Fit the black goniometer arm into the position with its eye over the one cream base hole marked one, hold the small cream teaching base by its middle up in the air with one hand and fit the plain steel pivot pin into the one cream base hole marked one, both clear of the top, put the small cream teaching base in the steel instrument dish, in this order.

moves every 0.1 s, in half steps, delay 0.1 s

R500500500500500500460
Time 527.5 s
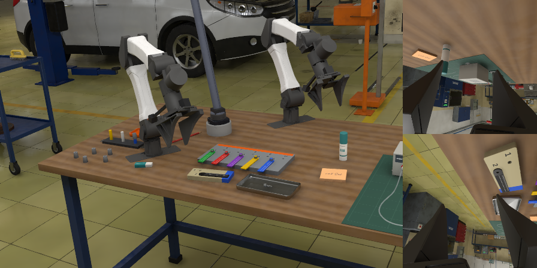C520 R472641618525585454566520573075 L606640681523580445594497534075

R510504498504496500500
R526510496510488502500
R552520488518480502500
R574528482524472504500
R594542480530468506500
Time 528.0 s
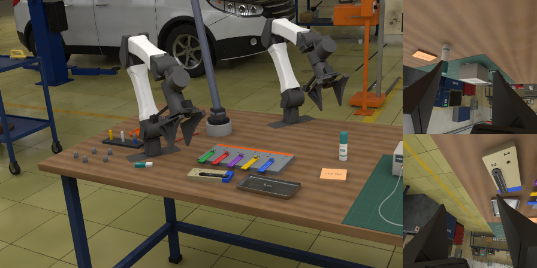C520 R474642617525587457563518575066 L606640681523580445594497534075

R606554482532466506500
R606562486532468508500
R598566492530470508500
R582562498526474508500
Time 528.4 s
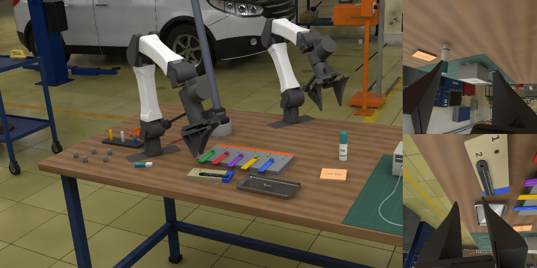C520 R489649613527593475550509586035 L606640681523580445594497534075

R566554506522478506500
R546542510516484504500
R532530510512488504500
R518520508
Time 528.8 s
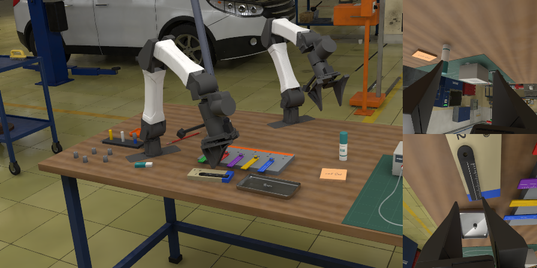C520 R501658612525596488540501591035 L606640681523580445594497534075

hold
hold
hold
R502504502
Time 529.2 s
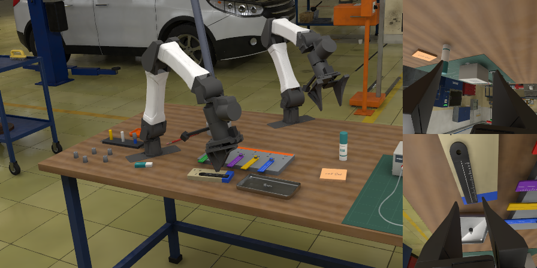C520 R503660613524597491538499592035 L606640681523580445594497534075

R502512498502502498500
R504522494502504498500
R506528492
R508528494500504496500
R506522496
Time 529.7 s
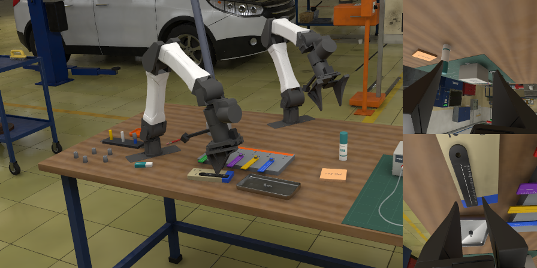C520 R502663613523597492539498592035 L606640681523580445594497534075

R506520498
R506516498500502496500
R506514498
hold
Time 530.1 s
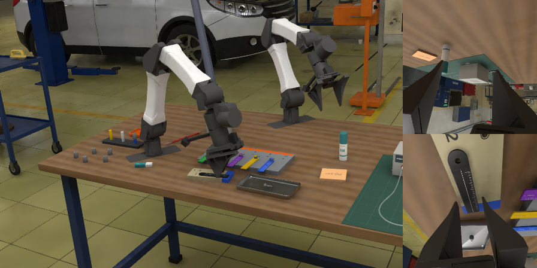C520 R502665612524597491540498592035 L606640681523580445594497534075

R504510500
hold
hold
R502504500500500500491
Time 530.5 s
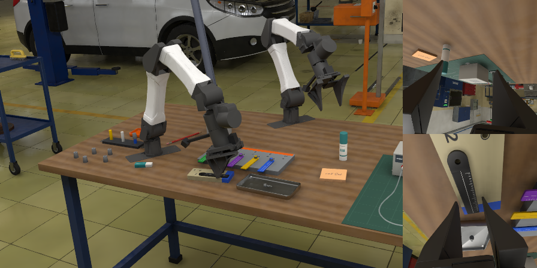C520 R503666613524597491540498592035 L606640681523580445594497534075

R500502500500500500481
R500500498
hold
R498502500
R498502500502500500496
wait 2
R500488504500500500500
R500476508498502500500
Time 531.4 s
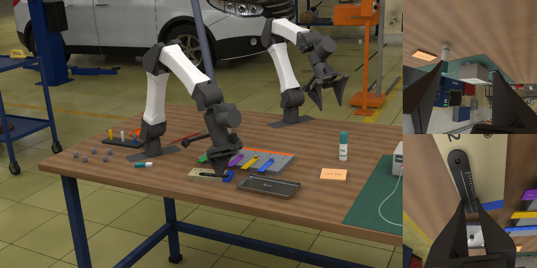C520 R503666612525596491540498592019 L606640681523580445594497534075

R502476524496500500500
R498482538496498498500
R496494546498498500500
R494504542498498500500
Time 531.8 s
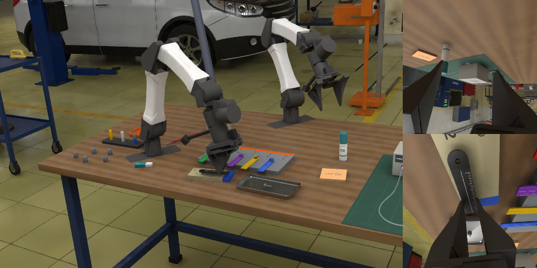C520 R503663616526596490538499592019 L606640681523580445594497534075

R498510526498500500500
R498516512500500502500
R498516502
hold
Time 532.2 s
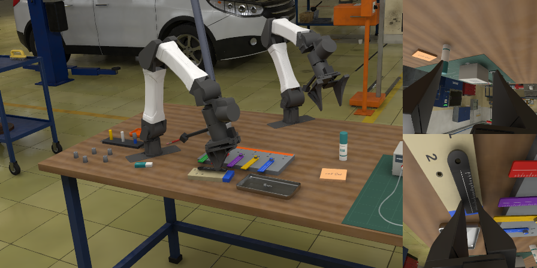C520 R502664621525596492537498593019 L606640681523580445594497534075

hold
R500504496498502500500
hold
hold
R500504498498500502500
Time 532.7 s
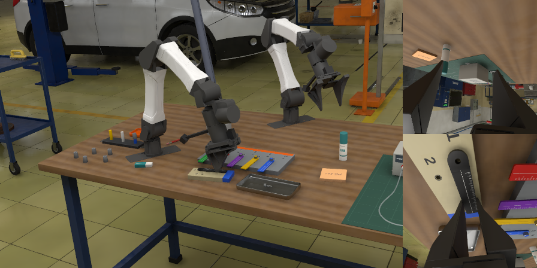C520 R502665621525596492537498593019 L606640681523580445594497534075

R500506500500496502500
R500508500
hold
hold
R500506498
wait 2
R498504498500498500510
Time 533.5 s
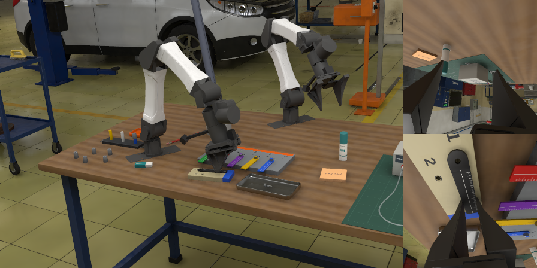C520 R502666621525597492536498593019 L606640681523580445594497534075

R498498496500500500508
R494484498500502502500
R494470500502504504500
R508464490502506506500
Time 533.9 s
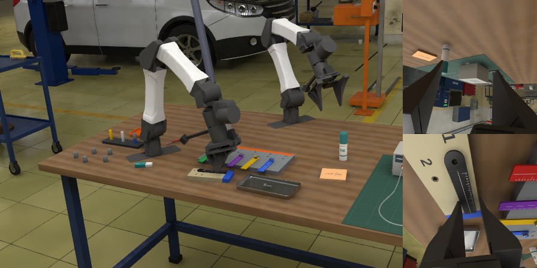C520 R502665621525597492536498593027 L606640681523580445594497534075

R526466476504510506500
R554472456504514506500
R576478438504518506500
R594482424502520504500
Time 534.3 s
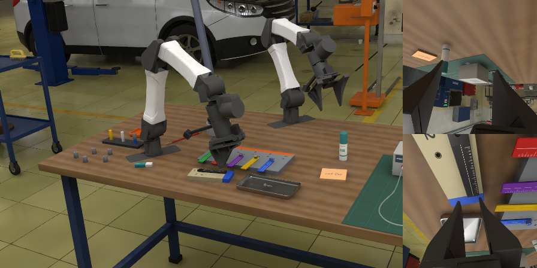C520 R506660617525597491538498592027 L606640681523580445594497534075

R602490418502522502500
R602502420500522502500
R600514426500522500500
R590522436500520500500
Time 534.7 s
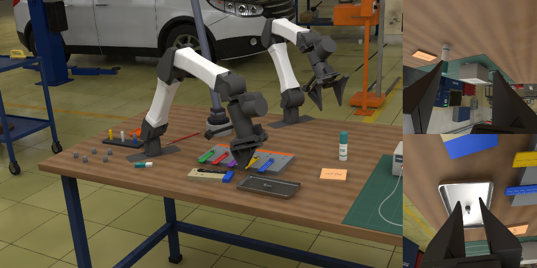C520 R524657603526596487545499589027 L606640681523580445594497534075

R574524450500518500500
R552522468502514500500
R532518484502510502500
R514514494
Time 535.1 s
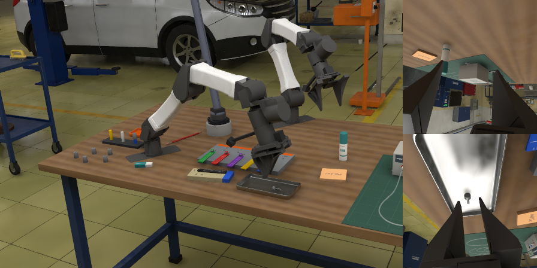C520 R540660591529594483552500585027 L606640681523580445594497534075

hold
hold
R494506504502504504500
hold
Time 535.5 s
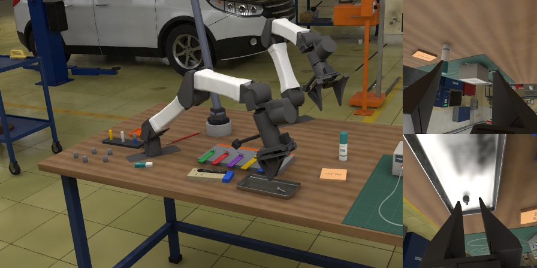C520 R542661591529594483553499585027 L606640681523580445594497534075

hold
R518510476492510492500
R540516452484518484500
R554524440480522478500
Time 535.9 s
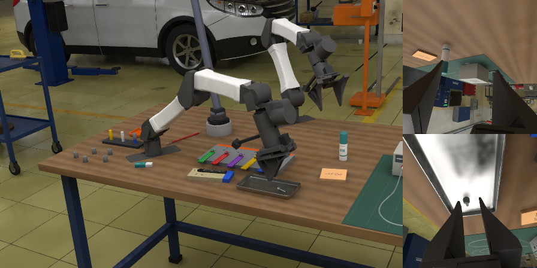C520 R541661590528594482555499584027 L606640681523580445594497534075

R560526440478524476500
R552518450482520478500
R538514462
R524514476
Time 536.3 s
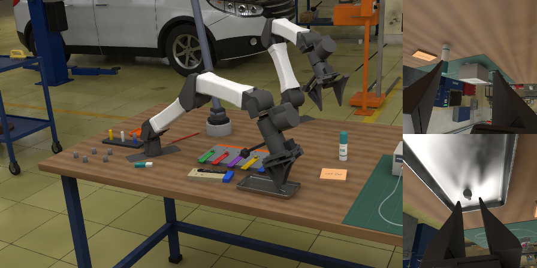C520 R548665584535590473562500579027 L606640681523580445594497534075

R512516488
R504516494
R502508496
hold
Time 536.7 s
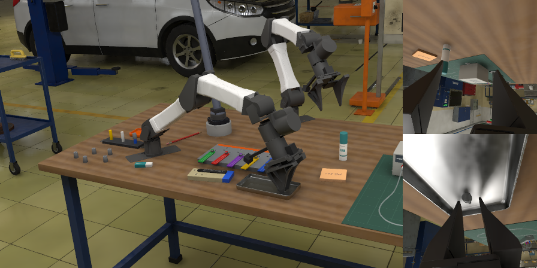C520 R549668583536588471563500577027 L606640681523580445594497534075

hold
R504500494498504498473
hold
hold
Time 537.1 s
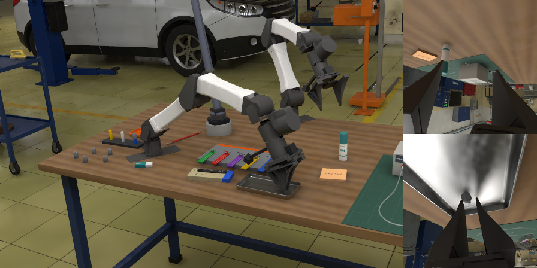C520 R550668583537588470564500577004 L606640681523580445594497534075

hold
hold
hold
R496482514504502498500 L502492464488512492460
R492466534514502496500 L498486426476528486460
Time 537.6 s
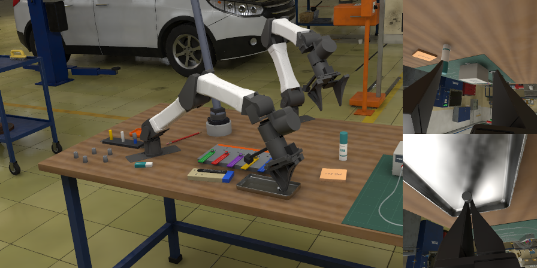C520 R550667583537588470564499577004 L606640681523580445594497534073

R486448556530506492500 L482484384464546476463
R482436578546512486500 L460480352454560470500
R476434606570524480500 L428472332446570466500
R468432630590534478500 L402462322438576464500
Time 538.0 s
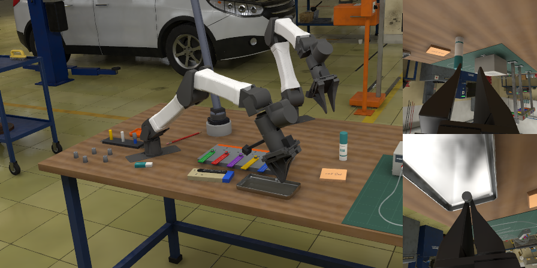C520 R548660589541589480566486574004 L601642666514571431599491511025

R466428650606542476500 L378450326434580464500
R468422660616548476500 L362442340430580466500
R472414658620550478500 L348434364426578468500
R476404646620552480500 L334430388424576470500
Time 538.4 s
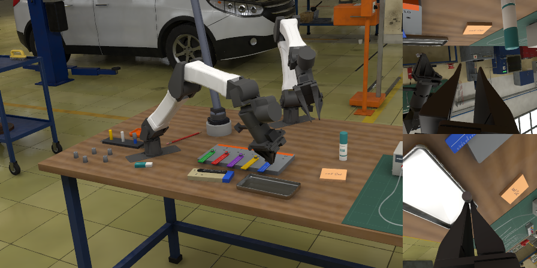C520 R542652605547588508574455550004 L584640647495554416595478480025

R478404628616552484500 L324430416426572474500
R478408608610550488500 L322430438426568478500
R480420588598544492500 L332434462432562482500
R482434568584536494500 L348440482438554486500
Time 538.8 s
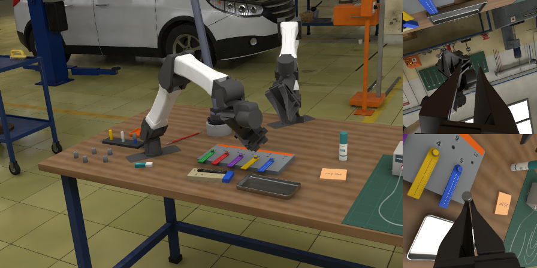C520 R536642622558573538578437502004 L557636637467532411580459456025

R490448546562528494500 L372446496446544490500
R496462528542520494500 L396452504456536492500
R502472514526514494500 L424460506466526494500
L450466504
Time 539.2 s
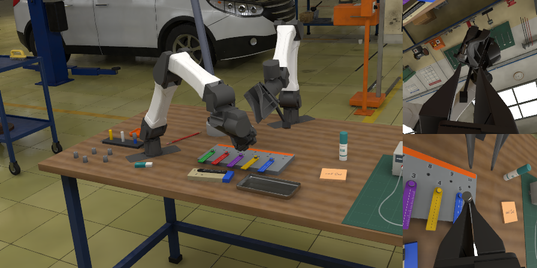C520 R534636630564559549576440474004 L538633637448517416566446449025

L470476502482510498500
L484484500
hold
R502492500
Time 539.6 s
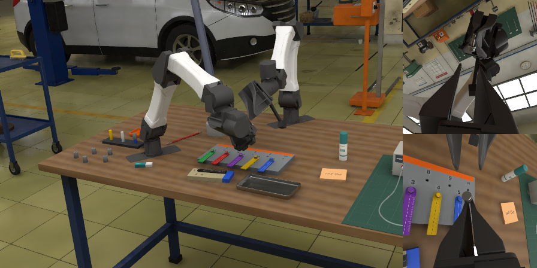C520 R534636630565557550575441470004 L533630638444511418563441449025

L498492500496502500500
L498494500
hold
L496496498
L496498490498502504500
L496502480498502508500
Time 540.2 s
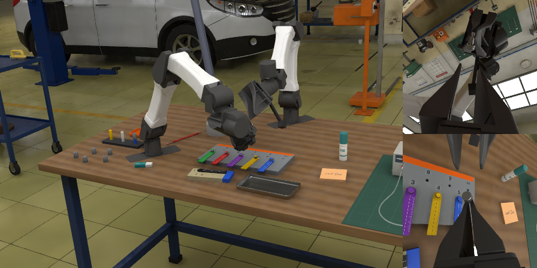C520 R534636630565557550575441470004 L533629638444510418563441450025

L494508472498502510500
L494510470498500510500
L490506472498500508500
L486500474
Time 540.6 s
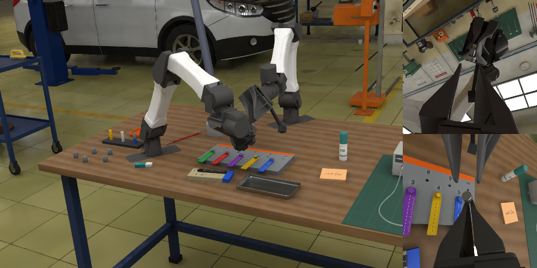C520 R534636630565557550575441470004 L533634634444511418565443449025

L484496478
L486494482
L490494486
L494492490
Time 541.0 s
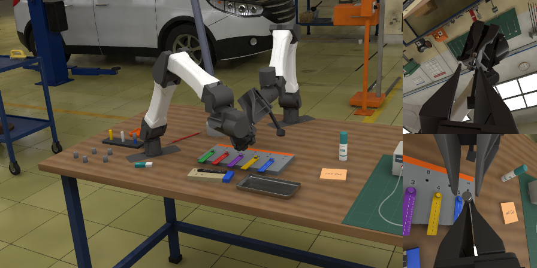C520 R534636630565557550575441470004 L531634631444510418565444449025

hold
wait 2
L498492498
L498492498498500502475
hold
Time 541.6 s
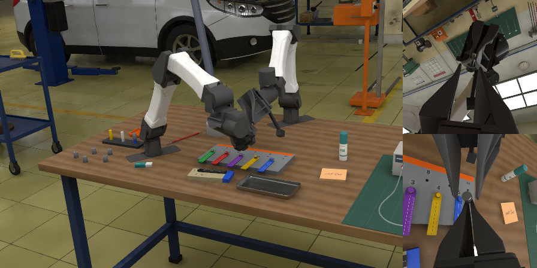C520 R534636630565557550575441470004 L531634630444510418565443449025

hold
L498494498
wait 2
R502492500502500498531
R502490500
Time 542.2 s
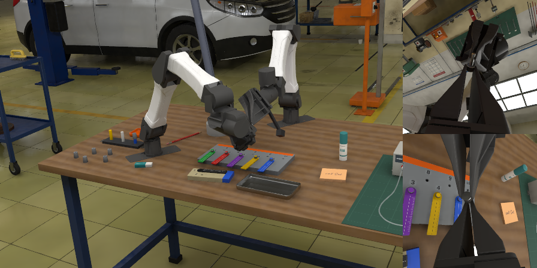C520 R534636630566557550575441470004 L531634630444509418565443450010

hold
R502492500
hold
hold
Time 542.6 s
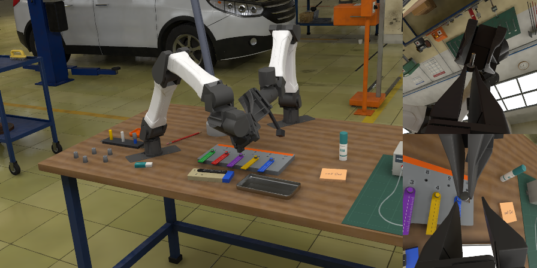C520 R534635630566557550574440470035 L531634630444509418565443450010

R492498496500498500500
R474504486492494504500
R456516476474484504540
R440534468448472502500
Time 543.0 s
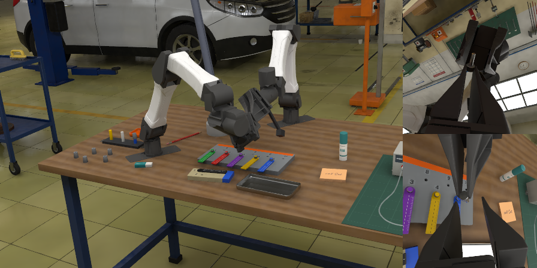C520 R533634628566557549574440471035 L531634630444509418565443450010

R432556474426458502500 L492492506506506510500
R428578486410444502500 L484488516518520524500
R426590490398434504500 L478482526528530538500
R422600482394428508500 L480480534536536546500
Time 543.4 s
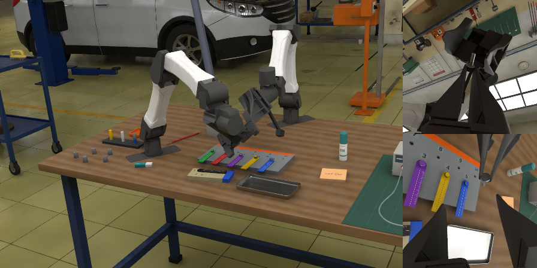C520 R525640626558570541577436501075 L531632630442508419566447447010

R422600468390422510500 L482482542542540550500
R422596448390420512500 L486478550546542550500
R422582438394420516500 L492474552546540548500
R422566432400420518500 L500472552544536544500
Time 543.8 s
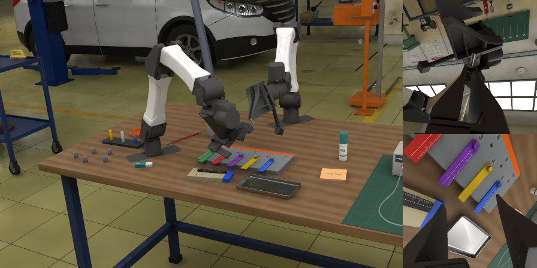C520 R515652627545585526572448546075 L531629633431506428567468433010

R428550434410426520500 L504474548540532536500
R436534440424436520500 L504480542532526528500
R450524450440448518500 L502484532524520520500
R464514458456462514500 L500490526518514514500
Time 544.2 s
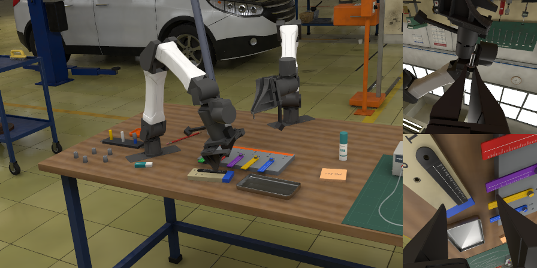C520 R504661623533594503552479583075 L534624638422503438562491422010

R478508468470474510500
R488504474480484506500
hold
hold
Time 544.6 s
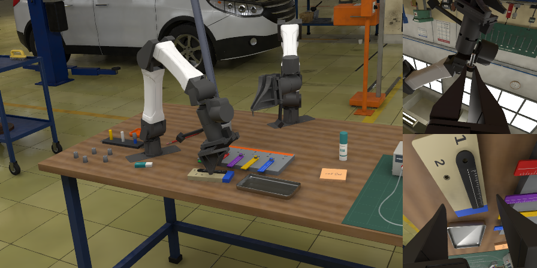C520 R499663619528596492539496592075 L534623640419503442558499419010

hold
hold
hold
R500510494494498500500
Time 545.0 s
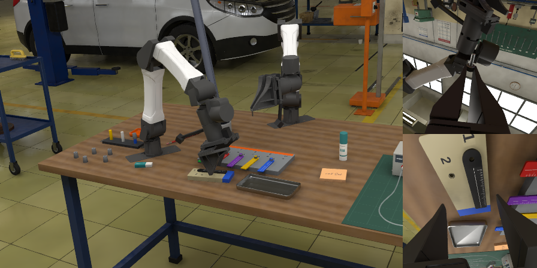C520 R499663618527596491538498593075 L534623641418503442558500418010

R500522492
R498530492
R498532492496498500500
R500530492
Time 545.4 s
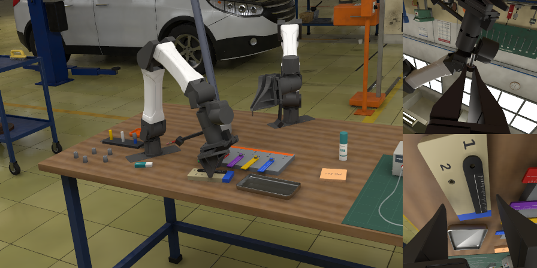C520 R498666618527596490538499593075 L534623641418503443558500418010

R502524494498498502500
R502516494
hold
R500506494
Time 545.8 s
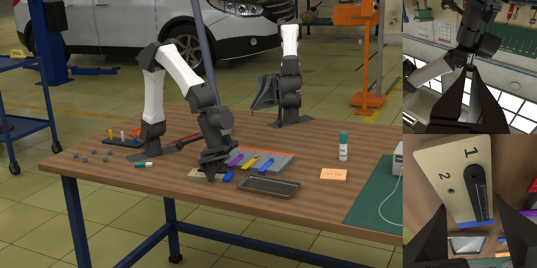C520 R498669618526596490537499593075 L534623641418503443558500418010

hold
hold
R498504496498498500489
hold
hold
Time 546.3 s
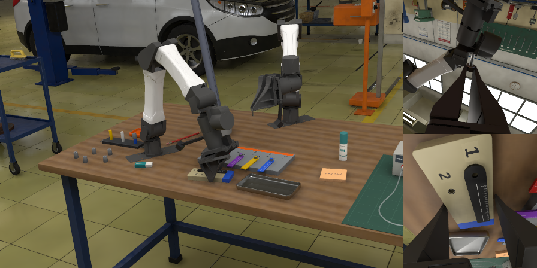C520 R498669618526596490537499593064 L534623641418503443558500418010

hold
R500502496498498500460
R500502496498498500460
R500502494496498502490
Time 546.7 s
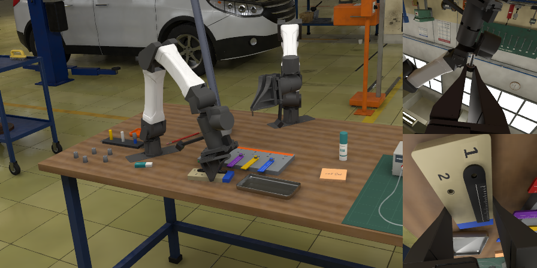C520 R499669618527596491537499593059 L534623641418503443558500418010

R500502494496498502490
R498502494496498502490
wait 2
R492486502500512504500
R490466510504528508500
R498442512504550510500
R512426512502568510500
R522426516502582510500
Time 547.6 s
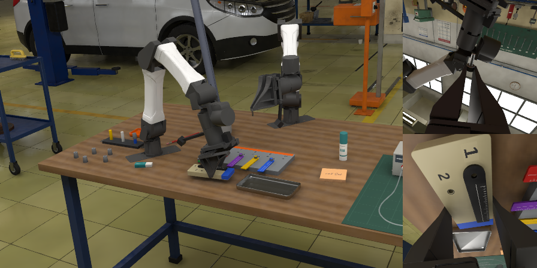C520 R499665618524596488546499589059 L534623641418503442558500418010

R528432518502590510500
R530436520502596510500
R534440522502598512500
R538444526502598512500
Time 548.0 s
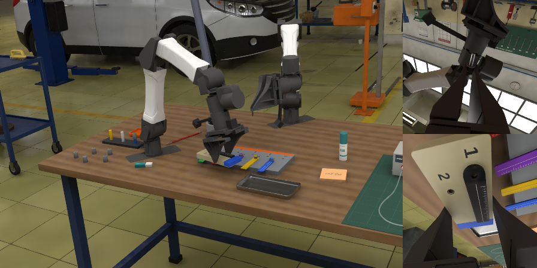C520 R506654619517596480575501567059 L534623641418503442558500418010

R542448528502596512500
R544452530500590510500
R548456530500580508500
R546460524498566506500
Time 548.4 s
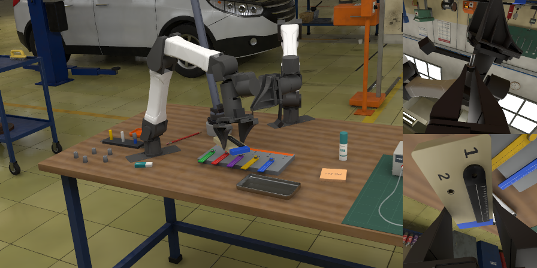C520 R516645622507596474594502533059 L534623641418503442558500418010

R542466518498552504500
R530474512498538504500
R518482508
R506490506500516504500
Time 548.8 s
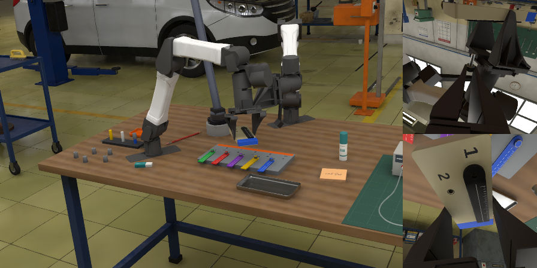C520 R525640624501596472600501510059 L534623641418503442558500418010

R498494504
hold
hold
hold
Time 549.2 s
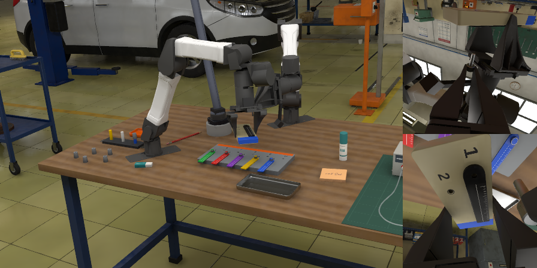C520 R525639625500596473600502507059 L534623641418503442558500418010

hold
L490500494502500502500
L480504484502498502500
L472510476
L468512474502498504500
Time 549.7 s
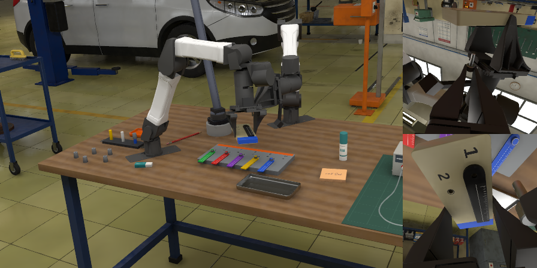C520 R525639625499596473600502506059 L533623640418503443557500418010

L472512478
L480510484
L488510490500498502500
L496510494
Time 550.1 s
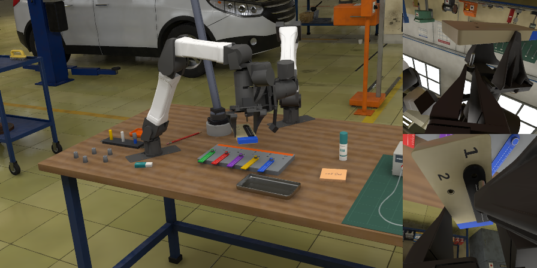C520 R525639625499596473600502506059 L528627638418504443557503418010

L498508496
L500506498
hold
hold
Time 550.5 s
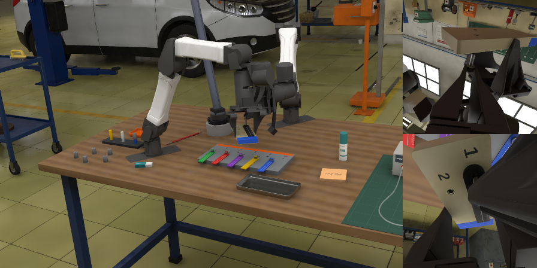C520 R525639625499596473600502506059 L527629638418504443557503418010

hold
L498496494500500502500
L498496494502500502500
L498496492502500504500
hold
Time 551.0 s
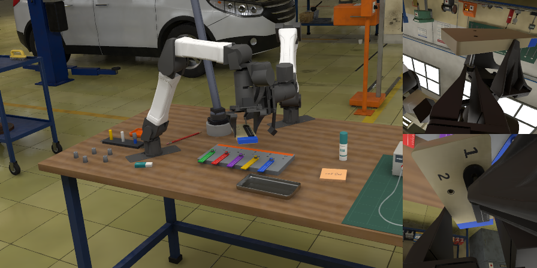C520 R525639625499596473600502506059 L527629637418504443557503418010

hold
hold
L498494498500500502500
hold
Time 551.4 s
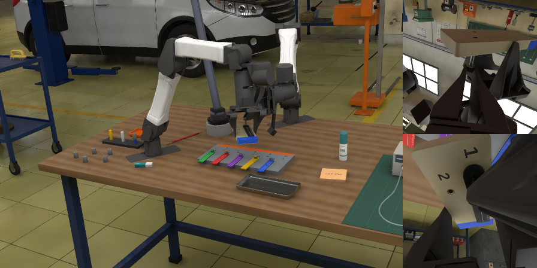C520 R525639625499596473600502506059 L527629637418504443557505418010

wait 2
L500498500
L500500500
L500502500
hold
L498502500
hold
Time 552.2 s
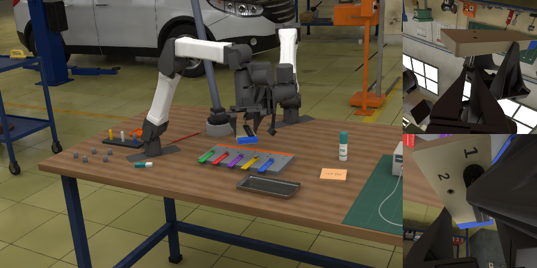C520 R525639625499596473600502506059 L527630637418504443557505418010

hold
L500500502502500500500
hold
L500502502
L500504504
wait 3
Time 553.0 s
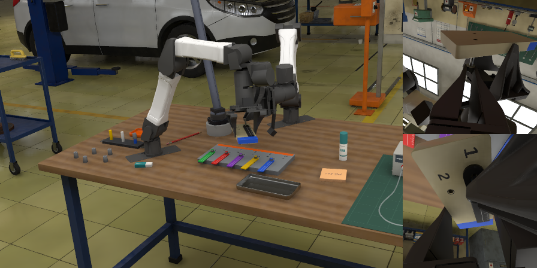C520 R525639625499596473600502506059 L527630637418504443557505418010

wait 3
L502504502
L502504502504500500500
L502506502
L500512504506500500500
L498518504
L498520504508500500500
L500522504
hold
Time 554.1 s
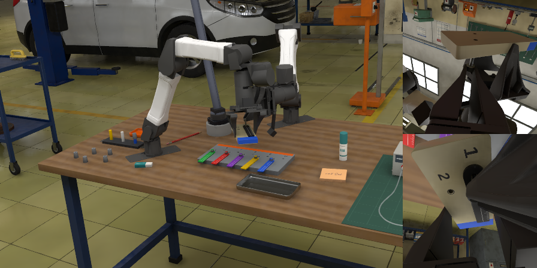C520 R525639625499596473600503506059 L527631637418504443557505418010

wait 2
L502512504
L502506506508500500500
L500504506
L498504506506500500500
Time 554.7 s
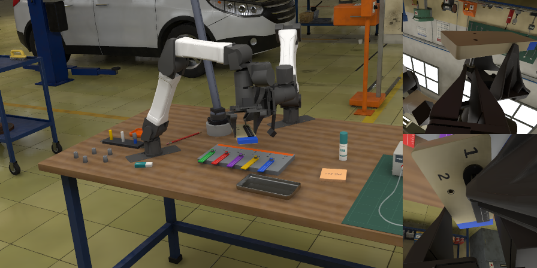C520 R525639624499596472600503506059 L527631637418504443557505418010

hold
L500500502
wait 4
L502502500502498500500
L502504500504498500500
L502508500
L502510498
L500512498506498500500
L500512498
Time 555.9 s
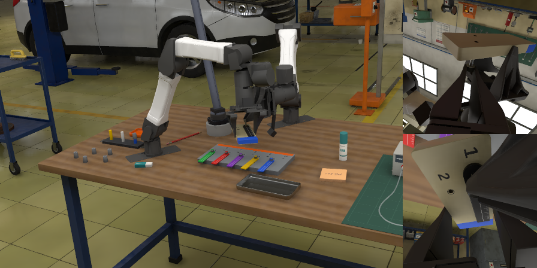C520 R525639624499596472600503506059 L527631637418505443557506418010

L500514500
hold
hold
hold
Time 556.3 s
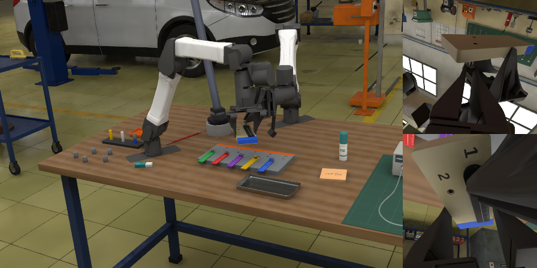C520 R525639624499596472600503506059 L527632637418505443557506418010

hold
L502504500502500500510
L506498502500500500500
L518494514496504496500
L532490528490508492500
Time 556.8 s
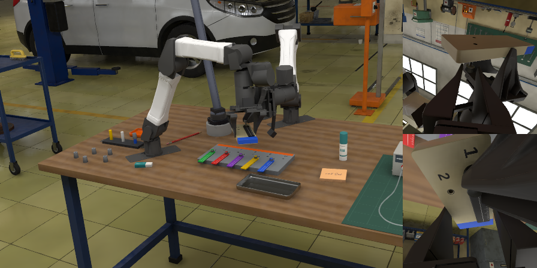C520 R525639624499596472600503506059 L528632637418505442558506419020

L546480534470510482500
L550474534448510472524
L540476526424514458500
L528480514406516448522
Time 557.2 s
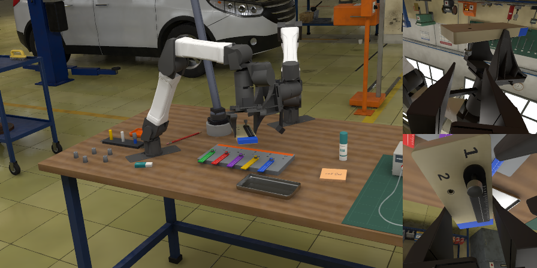C520 R525639624499596472600503506059 L535628641418503444556488418044

L516488504394516442500
L510494498388516440500
L508494494386514442500
L506494492386514446500
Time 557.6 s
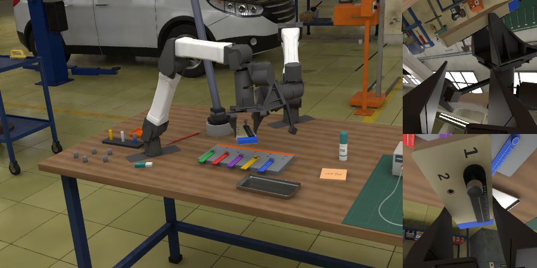C520 R525639624499596472600503506059 L538630642415502448543447427064

L502494494386512448500
L498498498390512452500
L496506500398512456500
L498512500410510460500
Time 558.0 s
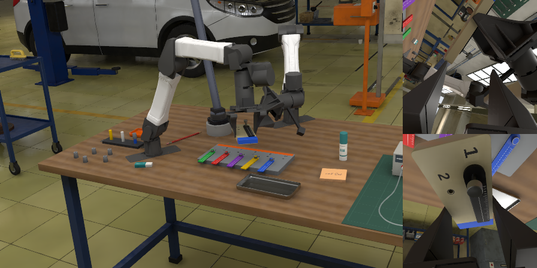C520 R525639624499596472600503506059 L538634641412501452523413456064

L500510498428508468500
L502504500444506476500
L502496500460504484500
L500492502
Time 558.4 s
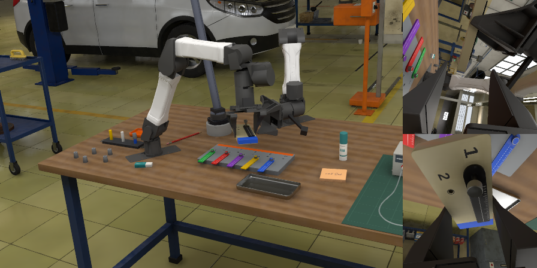C520 R525639624499596472600503506059 L539638641411500455507402484064

hold
hold
L498494502492502498500
hold
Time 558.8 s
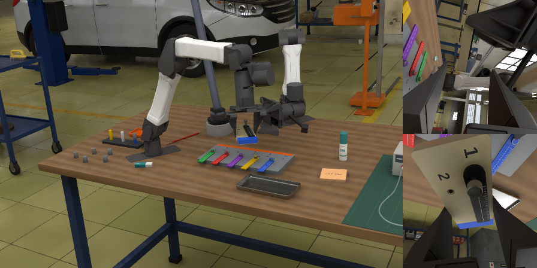C520 R525639624499596472600503506059 L539638641410500456505401490064

L498496500
L490496490498500502500
L480498478500498504500
L470502472502496504500
L460506470506496502500
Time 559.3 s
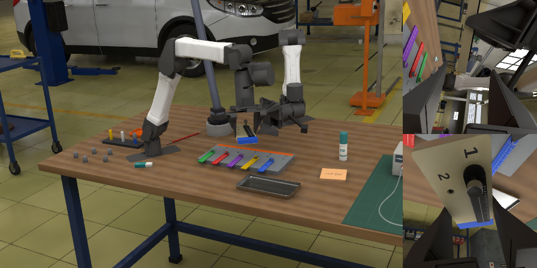C520 R525639624499596472600503506059 L536638640410499457505401490064

L456506472504496500500
L454504472502498500500
L460508476502498498500
L470508480
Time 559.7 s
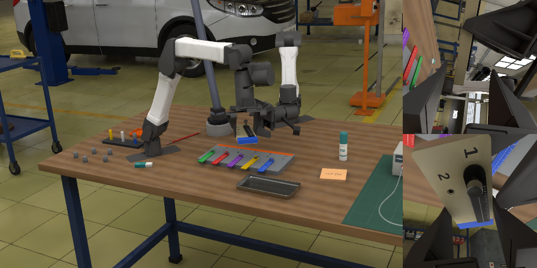C520 R525639624499596472600503506059 L530637637410499457506401490064

L482506486
L492508490
L498508492502498500500
hold
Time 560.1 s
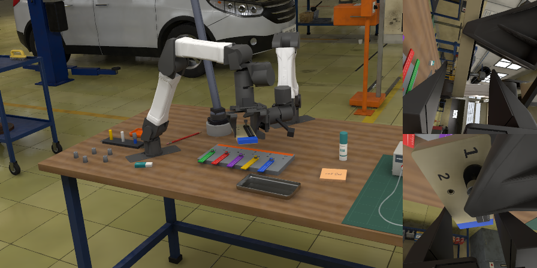C520 R525639624499596472600503506059 L526637635410499457506401490064

hold
L500502498
L500500498500500500482
hold
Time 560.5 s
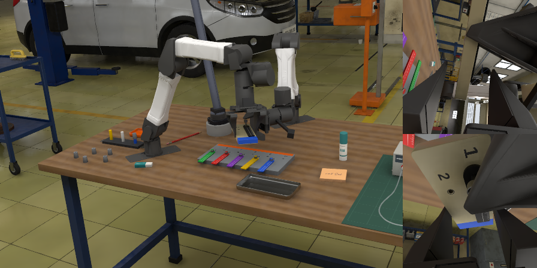C520 R525639624499596472600503506059 L526638634410499457506401490064

hold
hold
L500504500502500500460
L500504500502500500460
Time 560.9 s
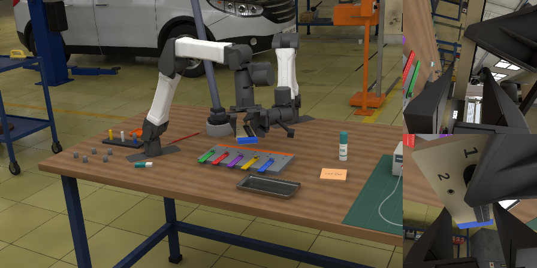C520 R525639624499596472600503506059 L526638634410499457506401490046

L500500500500500500471
L500498500
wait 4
L500496500498500500531
L504496502
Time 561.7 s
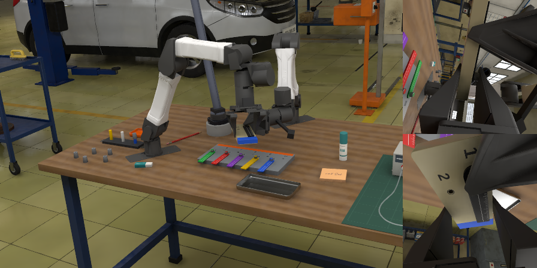C520 R524639625499596472600503506059 L526638634410499457506401489025

L516490514496504500500
L532488528496508500500
L556492538500508500500
R502500498500498498500 L574498542506506500500
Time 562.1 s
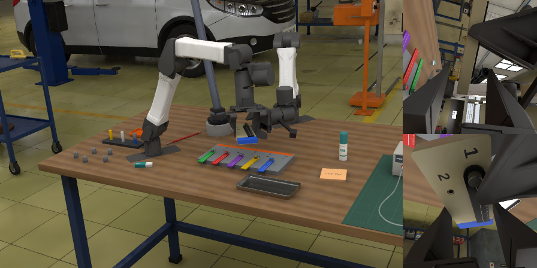C520 R524639625499596472600503506059 L529638635410500457506401489056

R512504488498484492500 L574486540
R522512474496466486500 L564472534502504502500
R536522452496446484500 L544470528500504502500
R546530428496432484500 L526480524
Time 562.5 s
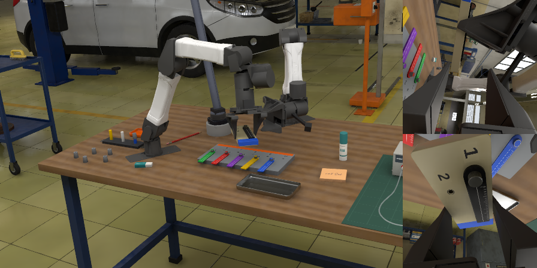C520 R524641623501596473599502511059 L542635640410499456506401489056

R554540408496422488500 L510490518504504500500
R556548400496416490500
R552552404496414494500 L498502508
R546554410498414496500
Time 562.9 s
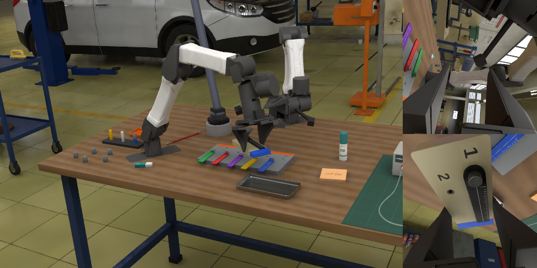C520 R531648609515596475589498545059 L544632642410499457506401490056

R542554412496418496500 L500506504
R540550416496426494500
R538546424492438492500
R536540434490450492500
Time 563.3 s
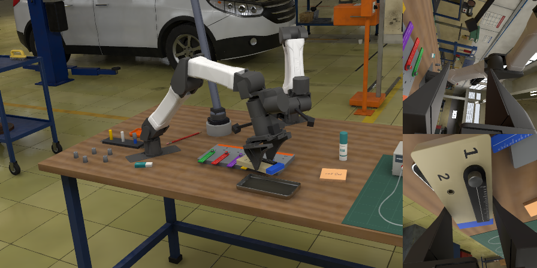C520 R536655597522595479573498569059 L544633642410499457506401489056

R528530456492464492500
R520520472494476494500
R514510486
R510506492498490496500
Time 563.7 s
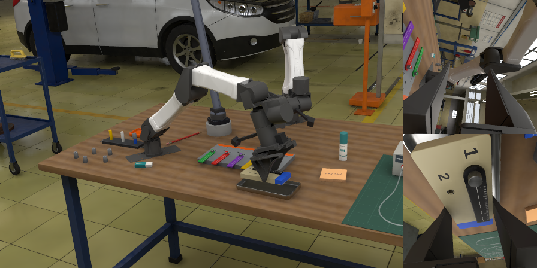C520 R539660591527594481560499580059 L544633642410499457506401489056

hold
hold
hold
R512510498500496498500
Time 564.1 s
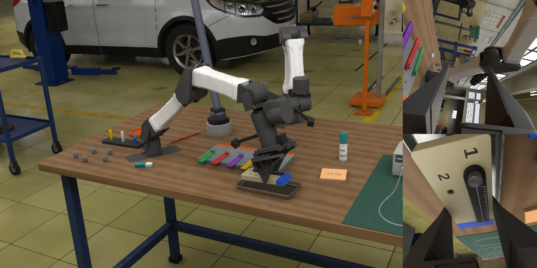C520 R540661591528594481559499581059 L544633642410500457506401489056

R514520498502494500500
R516528498
R514528496
R510528498502496500500
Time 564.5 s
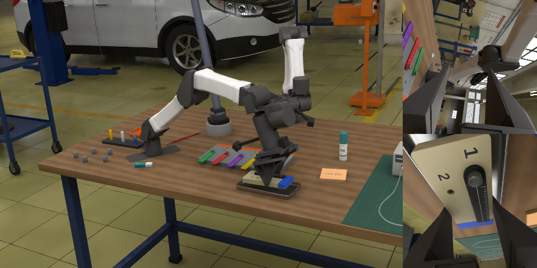C520 R541664590528594482558499582059 L544633642410500457506401489056

R508526496502496500500
R506522494500498500500
R504518494498498502500
R504512494
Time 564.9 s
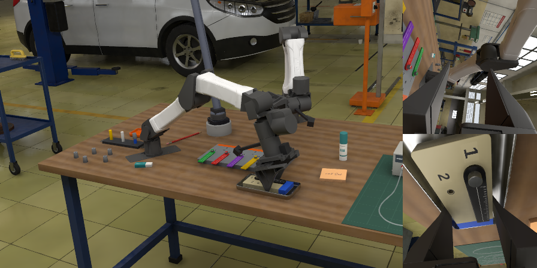C520 R541668590526595484557498582059 L544633642410500457506401489056

hold
hold
R504502494498500498510
R504498492498500498508
hold
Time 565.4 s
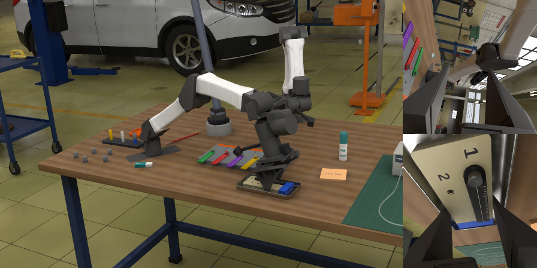C520 R541668590526595483557499582070 L544633642410500457506401489056

R502494496
R494484502502500502500
R488468508504500504507
R484452514504500502500
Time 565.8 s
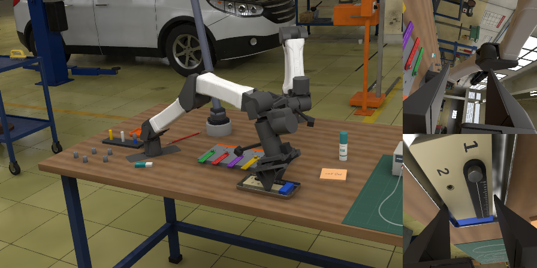C520 R542667589527595482558499582067 L544633642410500457506401489056

R476442524504500504500
R464430540504498504500
R456414550
R450418556502500502500
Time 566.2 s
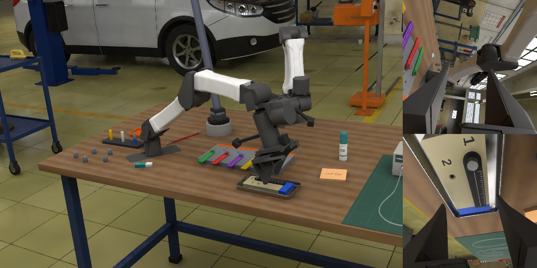C520 R540659591527595482558499582074 L544633642410500457506401489056

R452430552
R462450540
R474468526500502502500
R482482516
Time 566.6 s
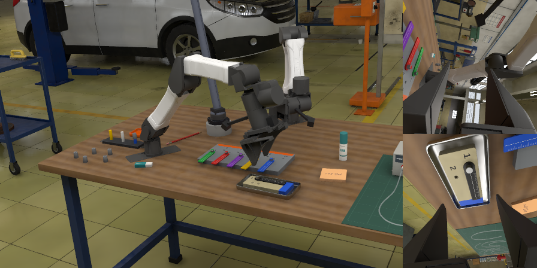C520 R533647598527595483557499582074 L544633642410500457506401489056

R490490510
hold
R496494502
hold
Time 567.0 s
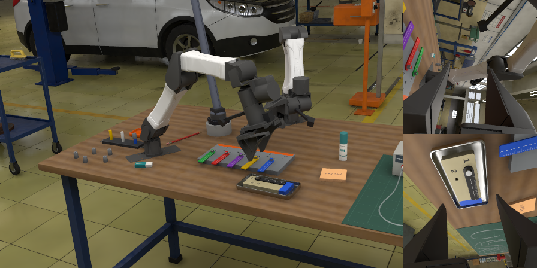C520 R531645600526595483557499582074 L544633642410500457506401489056

hold
hold
hold
hold
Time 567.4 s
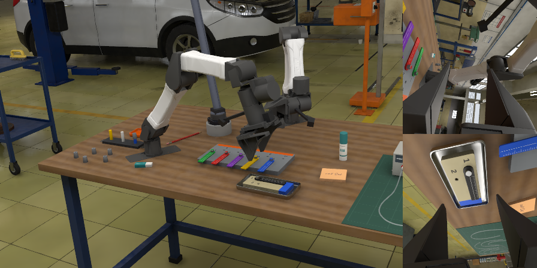C520 R531645600526595483557499582074 L544633642410500457506401489056

hold
hold
hold
hold
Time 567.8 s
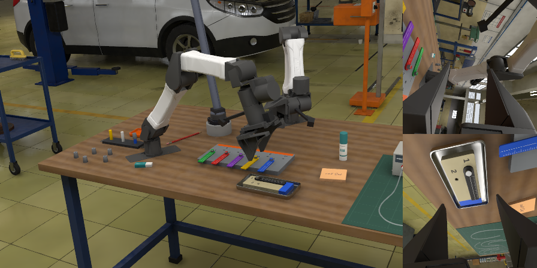C520 R531645600526595483557499582074 L544633642410500457506401489056

done
